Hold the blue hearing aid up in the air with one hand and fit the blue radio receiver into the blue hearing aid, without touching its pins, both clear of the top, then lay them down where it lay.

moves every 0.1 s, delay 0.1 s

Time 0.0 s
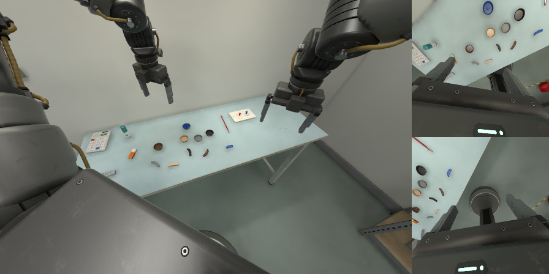C548 R565578333500600500590500456110e583485272 L456579372500600500590500456110e415488326

hold
R500502500 L500502500
R500506500e500506500 L500506500e500506500
R500512500e500512500 L500512500e500512500
R500518499e500518500 L500518500e500518500
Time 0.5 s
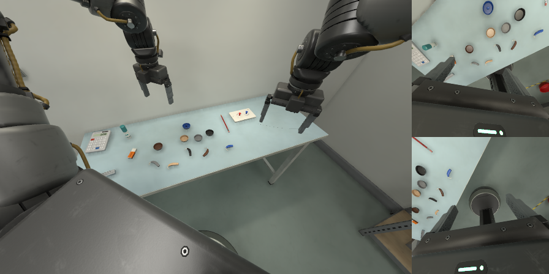C548 R565579333500600500590500456110e583485272 L456579372500600500590500456110e415488327

R500522500e501521501 L500522500e500521501
R500526500e501523502 L500526499e499523502
R500523500e500522501 L500523500e499522501
R500521499e500521500 L500521500e500521500
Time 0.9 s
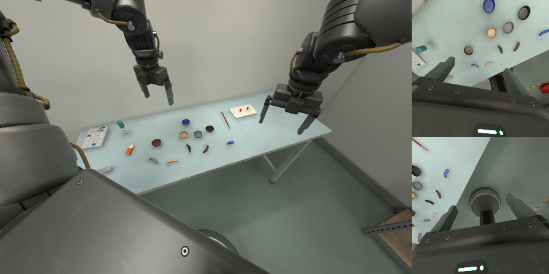C548 R565580333500600500590500456110e583486272 L456581372500600500590500456110e415489327

R500520500e500520499 L500520500e500520499
R501521500e500521500 L500520499e500521500
R501520500e500521500 L500520500e500521500
R500520500e500521500 L500520500e500521500
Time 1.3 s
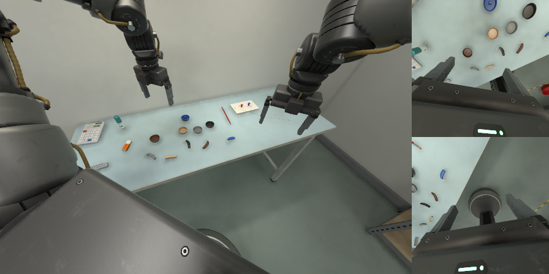C548 R565580333500600500590500456110e583486272 L456580372500600500590500456110e415489327

R500521500e500521500 L500521500e500521500
R500520499e500521500 L500520499e500521500
R500520500e500520499 L500520500e500520500
R500520500e499520500 L501520500e500520500
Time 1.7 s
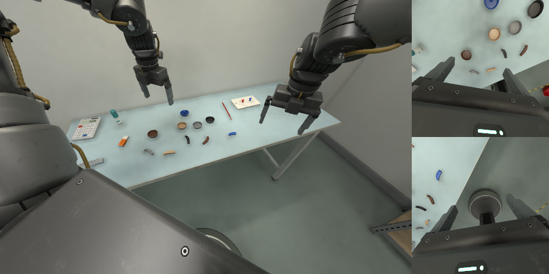C548 R565580333500600500590500456110e583486272 L456580372500600500590500456110e415489327

R500520500e500520500 L500519500e500520500
R500519500e500520500 L500519500e500520499
R500520500e500521500 L500520500e500521499
R500521499e500522500 L500522499e500522500
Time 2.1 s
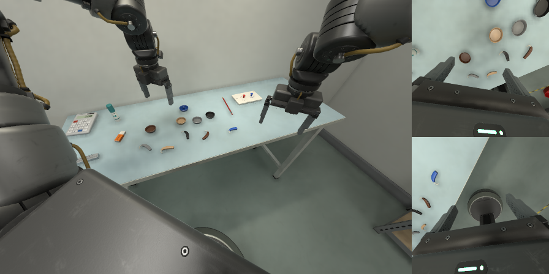C548 R565580333500600500590500456110e583486272 L456580372500600500590500456110e415489327

R500519499e500520499 L500519500e500520499
R500515500e499518497 L500514500e501518497
R500508500e498511498 L500508500e501511498
hold
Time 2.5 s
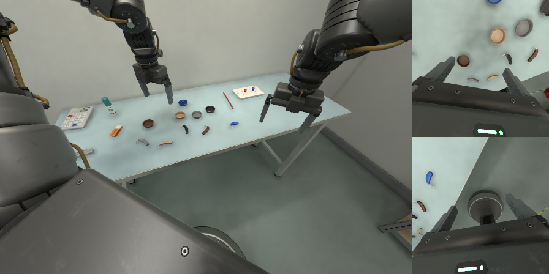C548 R565578333500600500590500456110e583485271 L456578372500600500590500456110e415488326

hold
hold
hold
hold
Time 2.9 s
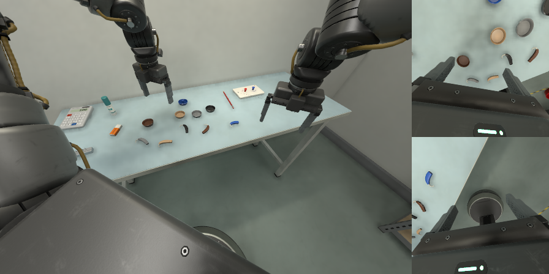C548 R565578333500600500590500456110e583485271 L456579372500600500590500456110e415488326

R497503505500504501460 L502503504500505498460e496507505
R493506510500508503460 L505505510500511496460e493514510
R490509514500511504460 L506508515500515494460e493519513
R489510516500513504460 L506510517499517494460e494519513
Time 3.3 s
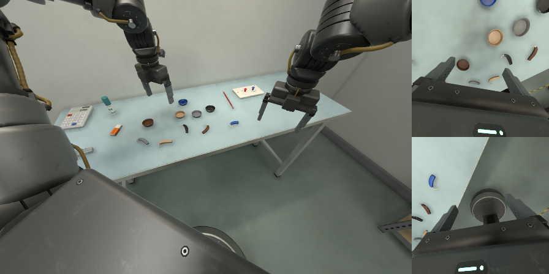C548 R563580336497600500585503448093e583488275 L457580376505600499583495445093e413493330

R488510517500514504460 L507509517500518493460e497516512
R488510517500513504460 L508509517501518493460
R488510516500513504461 L507509517502518493460
R488510516500514504500 L507509517502518493467
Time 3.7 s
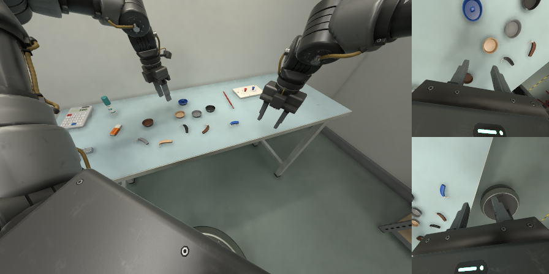C548 R558585343491600501573507432036e583495281 L460584383514599497565488425036e413498334

R488510517500514504500 L507509517502518492500
R488510517500513504500 L507509517502518492500
R488510517499513505500 L507509517503517492500
R488510517499513505500 L508509517504517493500
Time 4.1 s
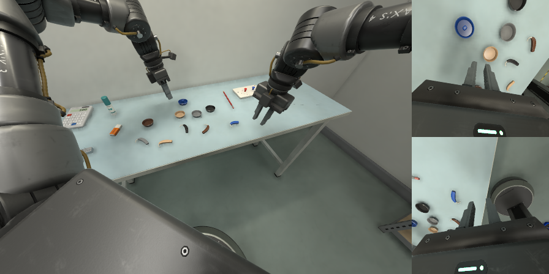C548 R552589350486599502558510419026e581502286 L463588390524597495542485411017e415503338

R489510517499513504500 L507509517504517493500
R488510516499513504500 L507508517505518492500
R488510516498514505500 L507508517505517492500
R488510517498514505500 L507509517505517492500
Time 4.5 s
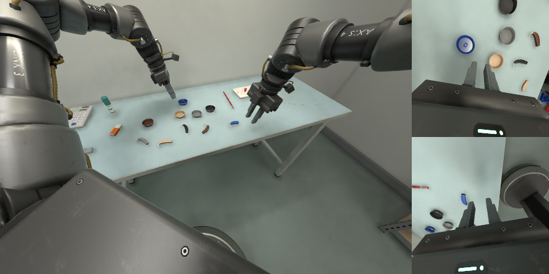C548 R548592357481598503543511410026e579508290 L466591396532594494520487403017e417506341

R488510517498513504500 L508509517506517492500
R488510516498513504500 L507509517506516492500
R489509515498512504500 L506508516506515492500
R490508514498511504500 L505507514506513493500
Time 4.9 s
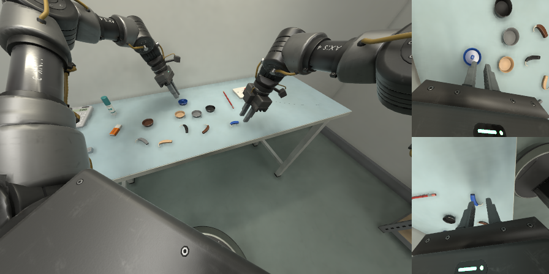C548 R543597364474597504522510403026e574519295 L469596404542590492492495400017e420513346

R493506511499508503500 L505505510504510495500
R496503507499505502500 L503503506503506497500
R498501503 L501500503502503498500
hold
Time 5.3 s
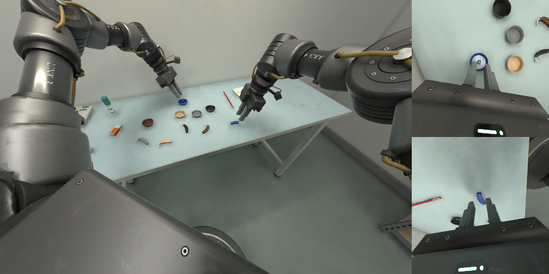C548 R540599368472596504513508401026e571523297 L470597407546588491481500402017e421516347

L500500500
hold
hold
R499506500 L503505499500499500500
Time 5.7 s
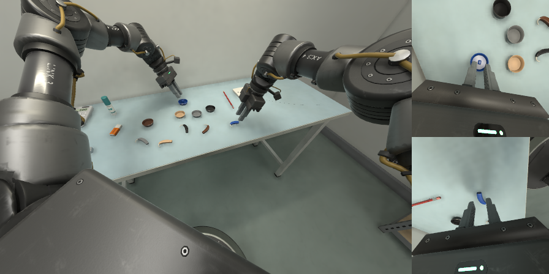C548 R540599368472596504514508401026e571523297 L470597407546588491481500402017e421516348

R496512500 L506511499
R495517501 L508516499499498500500
R495517502501501500500 L509516499
R497513501 L507512499
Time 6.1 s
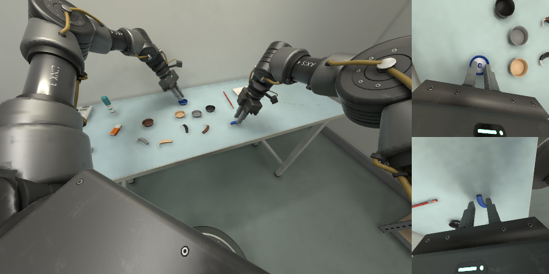C548 R539605368472596505513509401026e571527298 L473603407546588492483499401017e422519349

R498508500 L505506499
L502502499
L500501499500499500500
L500500500
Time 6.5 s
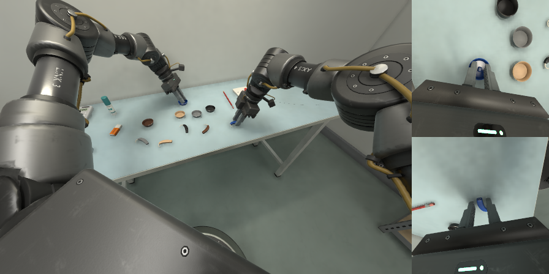C548 R538607368472596505513509401026e571528299 L475605407546588492484499401017e422521350

hold
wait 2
R500500499500500500474 L500500500500500500483
hold
R500501500
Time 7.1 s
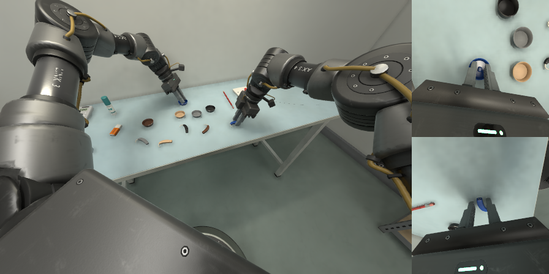C548 R538607368472596505513509401021e571528299 L475605407547588492484499401017e422521350

hold
L500499500
hold
hold
hold
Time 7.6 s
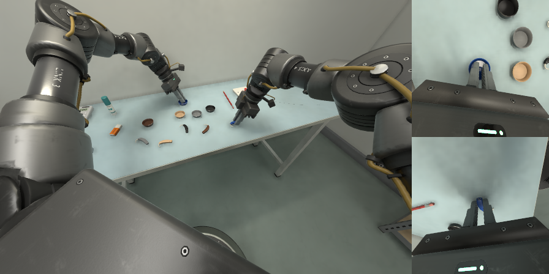C548 R538607368472596505513509401013e571528299 L475605407547588492484499401008e422521350

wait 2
R500499500 L500499499
R499492499500499500500 L500492498
R497483497501498501500 L501484497499500501500
R492478492502494501500 L502478490495498502500
R487479487504490502500 L503478482492497502500
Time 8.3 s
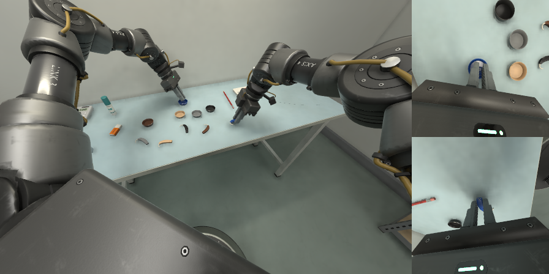C548 R537602367471595505517511402013e572524297 L475599405546588490485497401008e423517348

R480481483505486502500 L504481473488495503500
R477484480506485503500 L505483468485495504500
R475485479507484503500 L506484466483494505500
R475484478508483503500 L507484465483494505500
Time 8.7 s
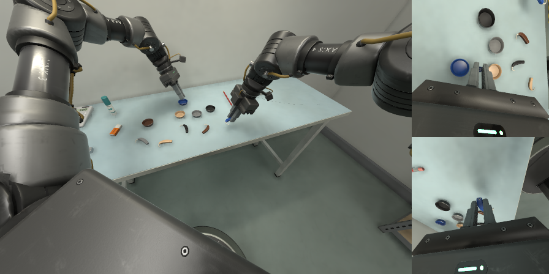C548 R527595359466594507536520409013e577515294 L477592393542587476494477403008e423511346

R475485478508483502500 L507484464483494506500
R475485478508483503500 L505484464483494507500
R475485478508483503500 L505484465483494508500
R476485479508483502500 L506484464483494508500
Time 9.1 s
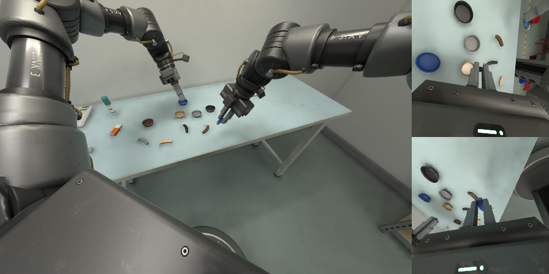C548 R517588350461592510556532424013e580508290 L479585378537584460506454411008e425507344

R475485479508484502500 L506483465484495508500
R475485478508484502500e502490494 L505484465484495509500
R475484478509484502500 L505484465484495510500
R476485478509484502500 L506483465485495510500
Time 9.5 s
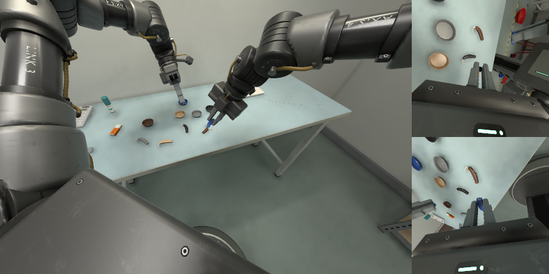C548 R506582341456589511571542444013e580503287 L481578364530577444520437424008e427503343

R475485478509484502500 L506483465485496510500
R474485478510484502500 L505483464485496511500
R474485478510484502500 L505483465485496511500
R476485479510484502500 L505483466486497511500
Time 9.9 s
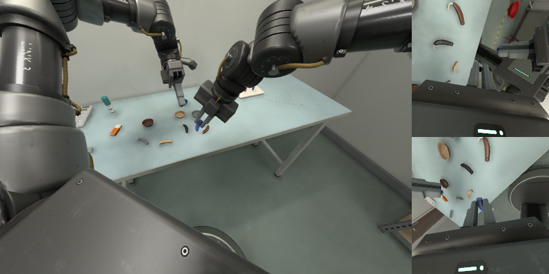C548 R496576332452586513580550468013e579498284 L484571349523568431535428440008e428501341

R476484479510484502500 L505484466486497512500
R476485479510485501500 L505485466487497512500
R476486479510486501500 L503488468489498510500
R479488482509488501500 L500492472492499507500
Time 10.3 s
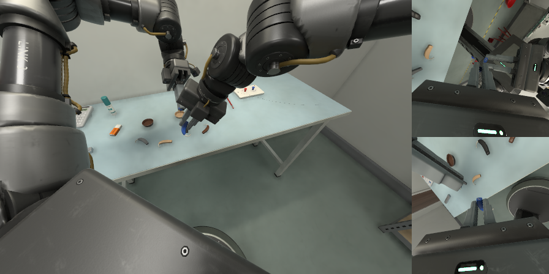C548 R486570323447584515584554494013e575493281 L485565335515558420549425455008e428502342

R484490486507490501500 L498498477495499504500
R490494492504494501500 L497502482498499502500
R495498496 L497503488499500501500
R499499499501499500500 L498502492
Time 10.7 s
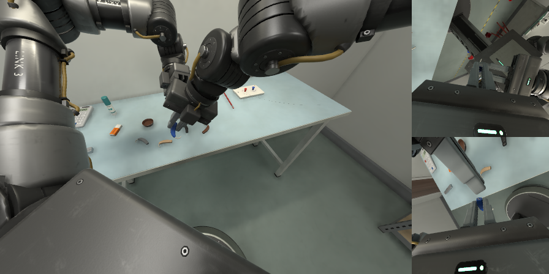C548 R481567319445582515583555506013e574491279 L484565327513555418553426459008e421508344

hold
R501499500500500500500
hold
R500500500
hold
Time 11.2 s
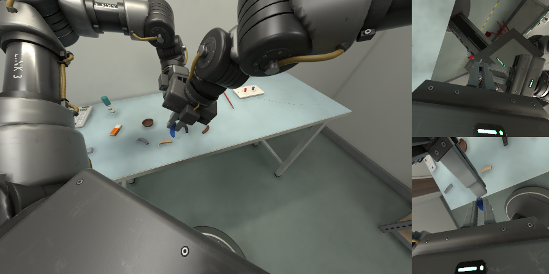C548 R481567319445582515583555506013e574491279 L484565326513555417553426459008e420509344

L500500499
L499500498500499499500
L499500497501498499500
L498499497501498499500
L498500497501499499500
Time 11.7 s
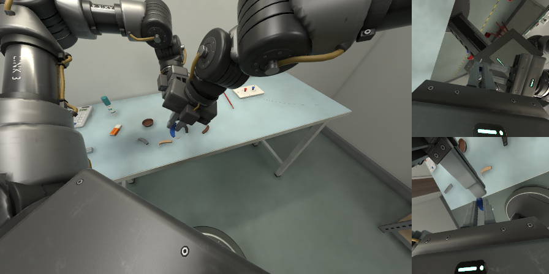C548 R481567319445582515583555506013e574491279 L484565326515555418553425459008e417511344

L499500496
L500501496
L499501496
L499501496
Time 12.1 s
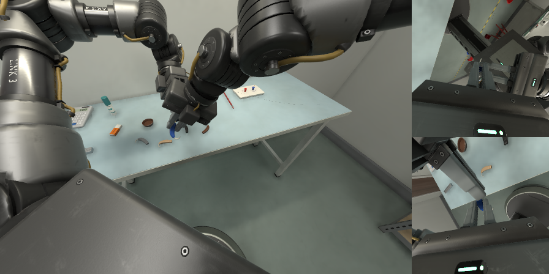C548 R481567319445582514583555506013e574491279 L483565324516556419552425459008e414513343

L499501495
L499502495
hold
L499501496
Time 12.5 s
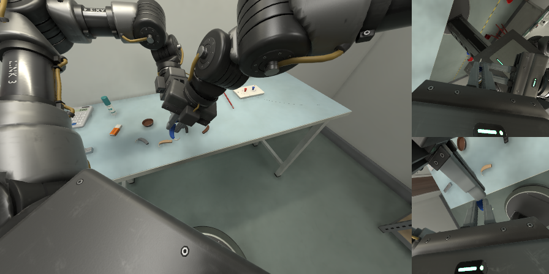C548 R480567318445582514583555507013e574491279 L483566324516556419552425459008e413513343

hold
hold
hold
L500500498499501499500
L500500499498501497500
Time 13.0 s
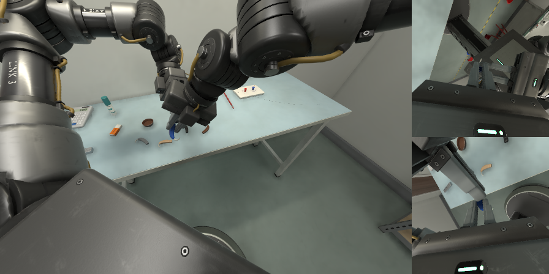C548 R480567318445582514583555507013e574491279 L483566323516556419552425459008e413513343

L500500500498502496500
L501499501498502495500
L501499501498503495500
L501499501498502495500
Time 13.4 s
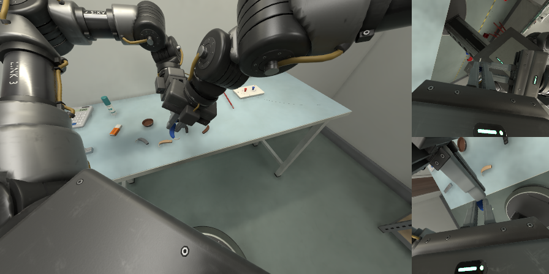C548 R481567319445582515583555506013e574491279 L483565324518553417546421460008e413514344

L501499500498502496500
L500500499499501497500
L499500498499501498500
L499501496
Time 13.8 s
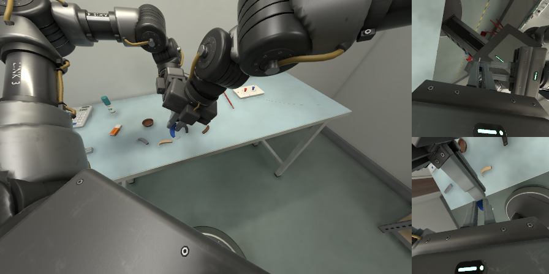C548 R481567319445582515583555506013e574491279 L483565324519550416541418460008e412515344

L499501496
L499501495500500500500
hold
L499501496e497499498
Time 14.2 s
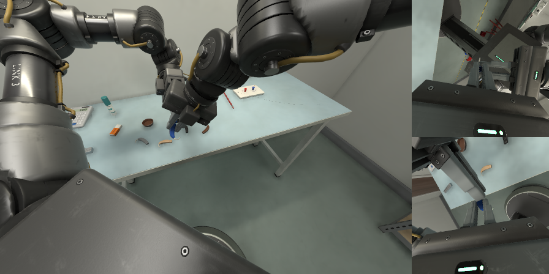C548 R480567318445582514583555506013e574491279 L483566323519550416540418460008e411516344

hold
hold
hold
L499501497500500501500
L499501497500500502500
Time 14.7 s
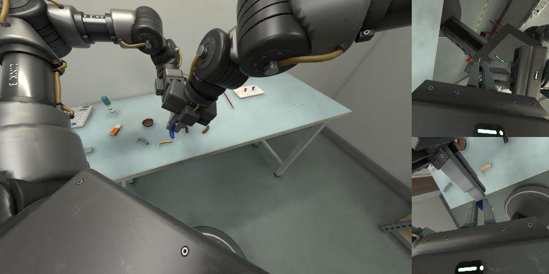C548 R480567318445582514583555506013e574491279 L483566323519550416540418460008e411515343

L499501497500500502500
hold
hold
L500501497500500502500
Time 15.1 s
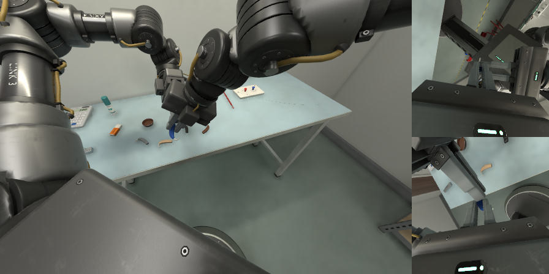C548 R480567318445582514583555507013e573491279 L483566323519551416542418460008e411515343

hold
L500500497500500502500
hold
hold
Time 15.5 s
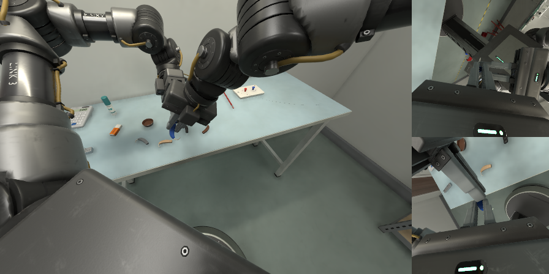C548 R481567319445582514583555506013e574491279 L483566323518552416544420460008e412514343

hold
L499501497
L499501496
L499501495
L499501496
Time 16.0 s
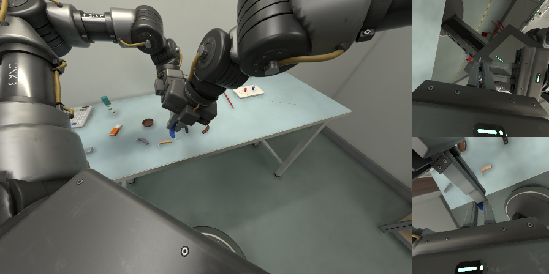C548 R481567319445582514583555506013e574491279 L483566322518552416544420460008e411515343

L499501496
L499501496
hold
hold
L500500498
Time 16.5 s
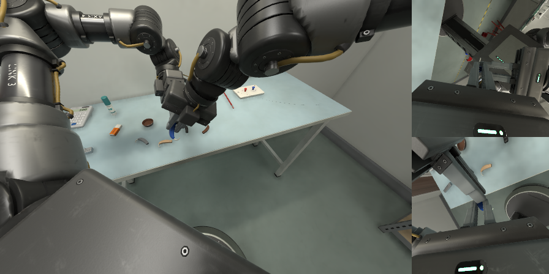C548 R480567318445582514583555506013e574491279 L483566322518552417544420460008e410515343

L500500500
L501499501
L501499502
L501499502
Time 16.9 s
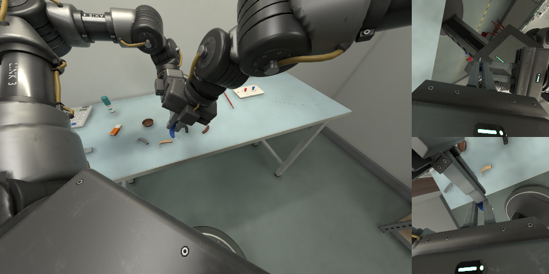C548 R481567319445582515583555506013e574491279 L483566323518552416544420460008e412514343

hold
L500499501
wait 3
L500500500500500500512
hold
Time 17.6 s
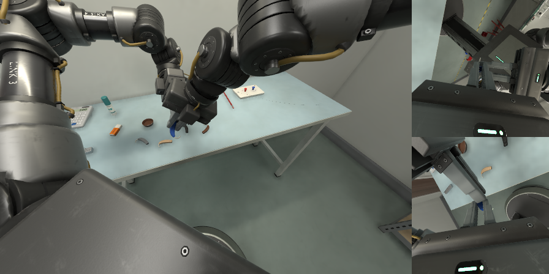C548 R481567319445582515583555506013e574491279 L483566323518552416544420460008e412514343

hold
hold
hold
hold
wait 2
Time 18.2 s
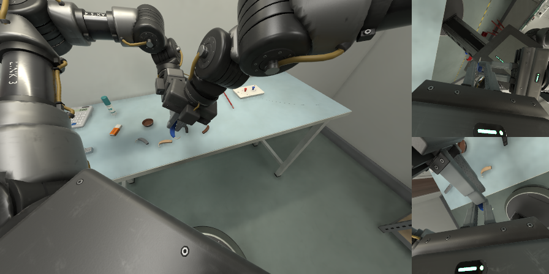C548 R481567319445582515583555506013e574491279 L483566323518551416544420460020e412514343

L501498503
L501495510
L501491517
L502489522
R503501502499501500500 L502488523
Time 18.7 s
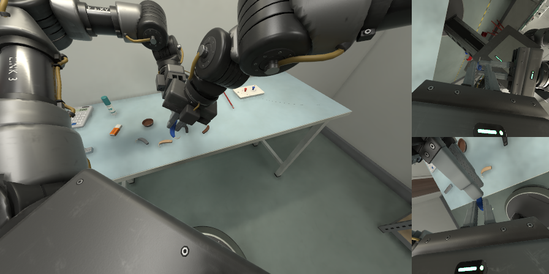C548 R481567319445582515583555506013e574491279 L483563329518551416544419460020e419506342

R507504505497504500500 L502490521
R510506508496506500500 L502491519e525476491
R511507510495507499500 L501492517e510483490
R515510514493509499500 L500492514e499490493
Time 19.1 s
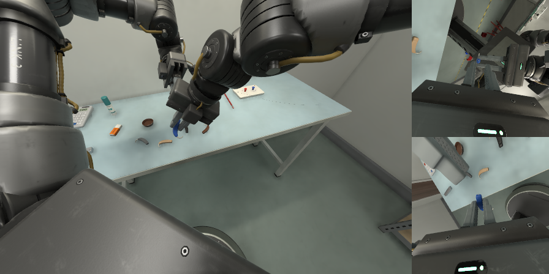C548 R484568322446583515583555499013e575493280 L484559338518551416544419460020e429496338

R520513518491513499500 L499494511e495496496
R525515521490515499500 L500497507e496499498
R527516522489516498500
R525515521490515498500
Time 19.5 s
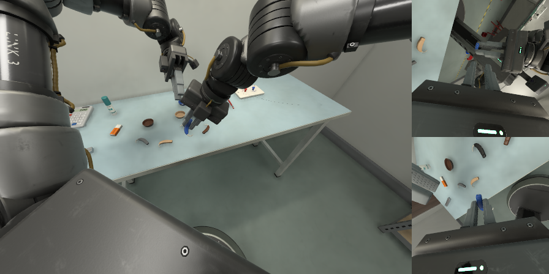C548 R493574329450585513582552476013e579498283 L484557341518552416544420460020e428495337

R525515521490516498500
R525515521490516498500
R525515521491516498500
R525515521491516498500
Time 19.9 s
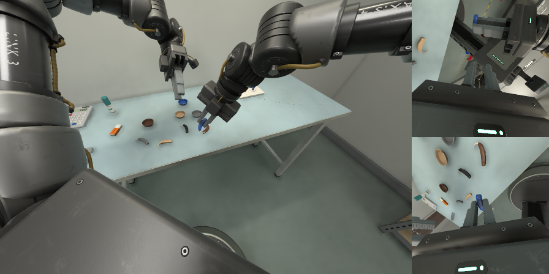C548 R503580338455589511575544451013e580503287 L484557341518551416544420460020e428495337

R525515522491516498500
R525515522491516498500
R525515521492517498500
R525515521492517498500
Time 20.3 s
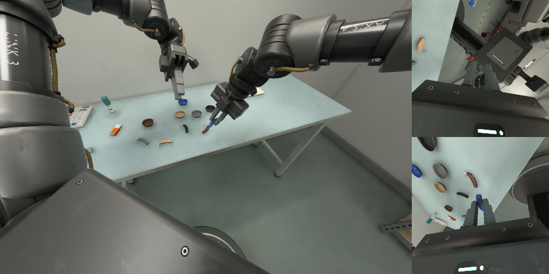C548 R514587348460591509562535429013e581509290 L484557341518551416544420460020e428495337

R525515521492517498500
R524515521492516497500
R525515521493517497500
R525515521493517497500
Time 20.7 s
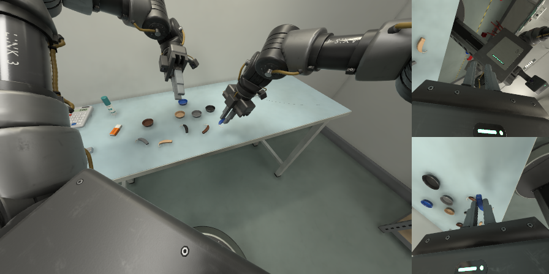C548 R524593356465593507543523413013e578515293 L484557341518551416544420460020e428495337

R525515521493517497500
R524515520494516497500
R521515518495514498500
R516515513496511498500
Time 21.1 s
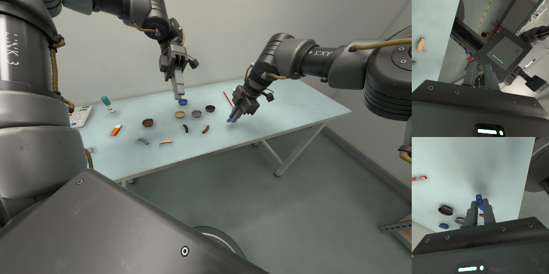C548 R534599365470595506522513403013e573523297 L484557341518551416544420460020e428495337

R510514509497507499500
R505512504499503499500
R502511502
R501508500
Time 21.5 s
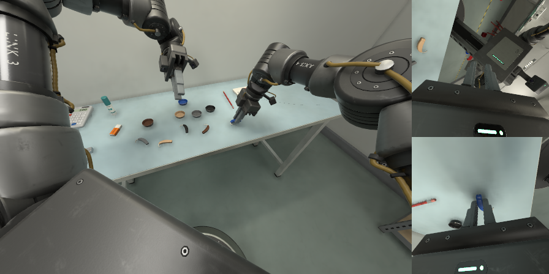C548 R538605368471596505513509401013e571528298 L484557341518551416544420460020e428495337

R500505500
hold
hold
hold
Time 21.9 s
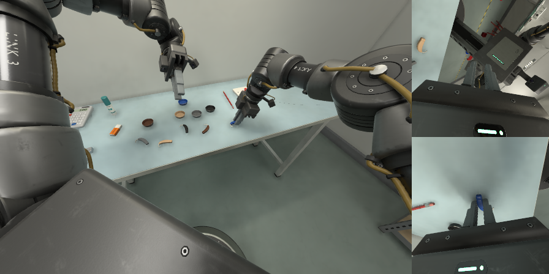C548 R538607368472596505513509401013e571529299 L484557341518551416544420460020e428495337

R500500499500500500519
hold
hold
hold
hold
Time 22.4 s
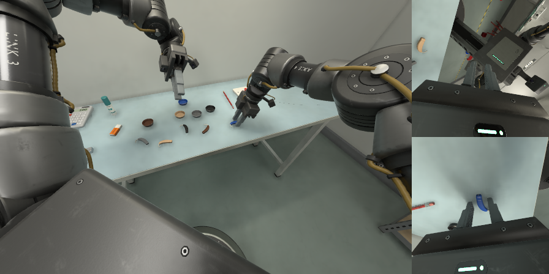C548 R538607368472596505513509401032e571528299 L484557341518551416544420460020e428495337

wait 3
R500496500
R500487500
R500477500
R500471500
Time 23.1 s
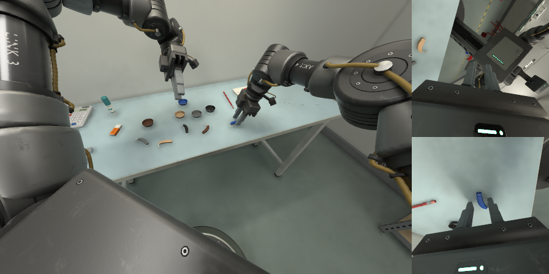C548 R538602368472596505513509401032e570525298 L484557341518551416544420460020e428495337

R500470500
R500471500
R500476500
R500484500
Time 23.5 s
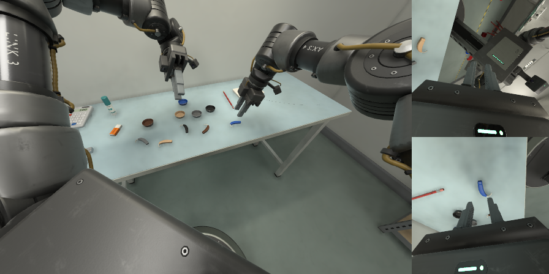C548 R538591368472596505513509401032e568519296 L484557341518551416544420460020e428495337

R500491500
hold
hold
hold
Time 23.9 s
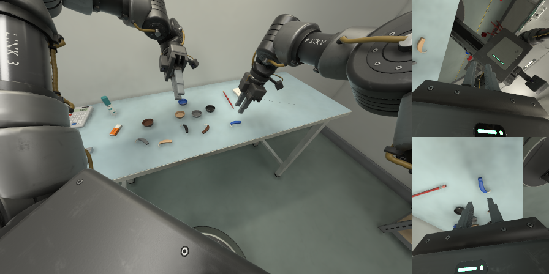C548 R538588368472596505513509401032e568518296 L484557341518551416544420460020e428495337

hold
hold
hold
hold
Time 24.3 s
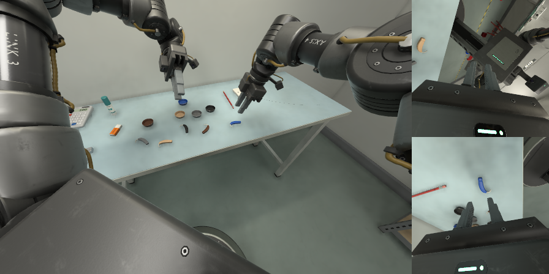C548 R538588368472596505513509401032e568518296 L484557341518551416544420460020e428495337

hold
hold
hold
hold
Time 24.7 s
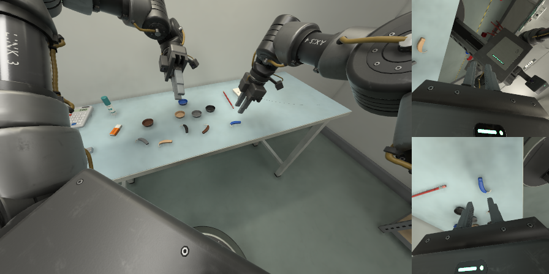C548 R538588368472596505513509401032e568518296 L484557341518551416544420460020e428495337

done
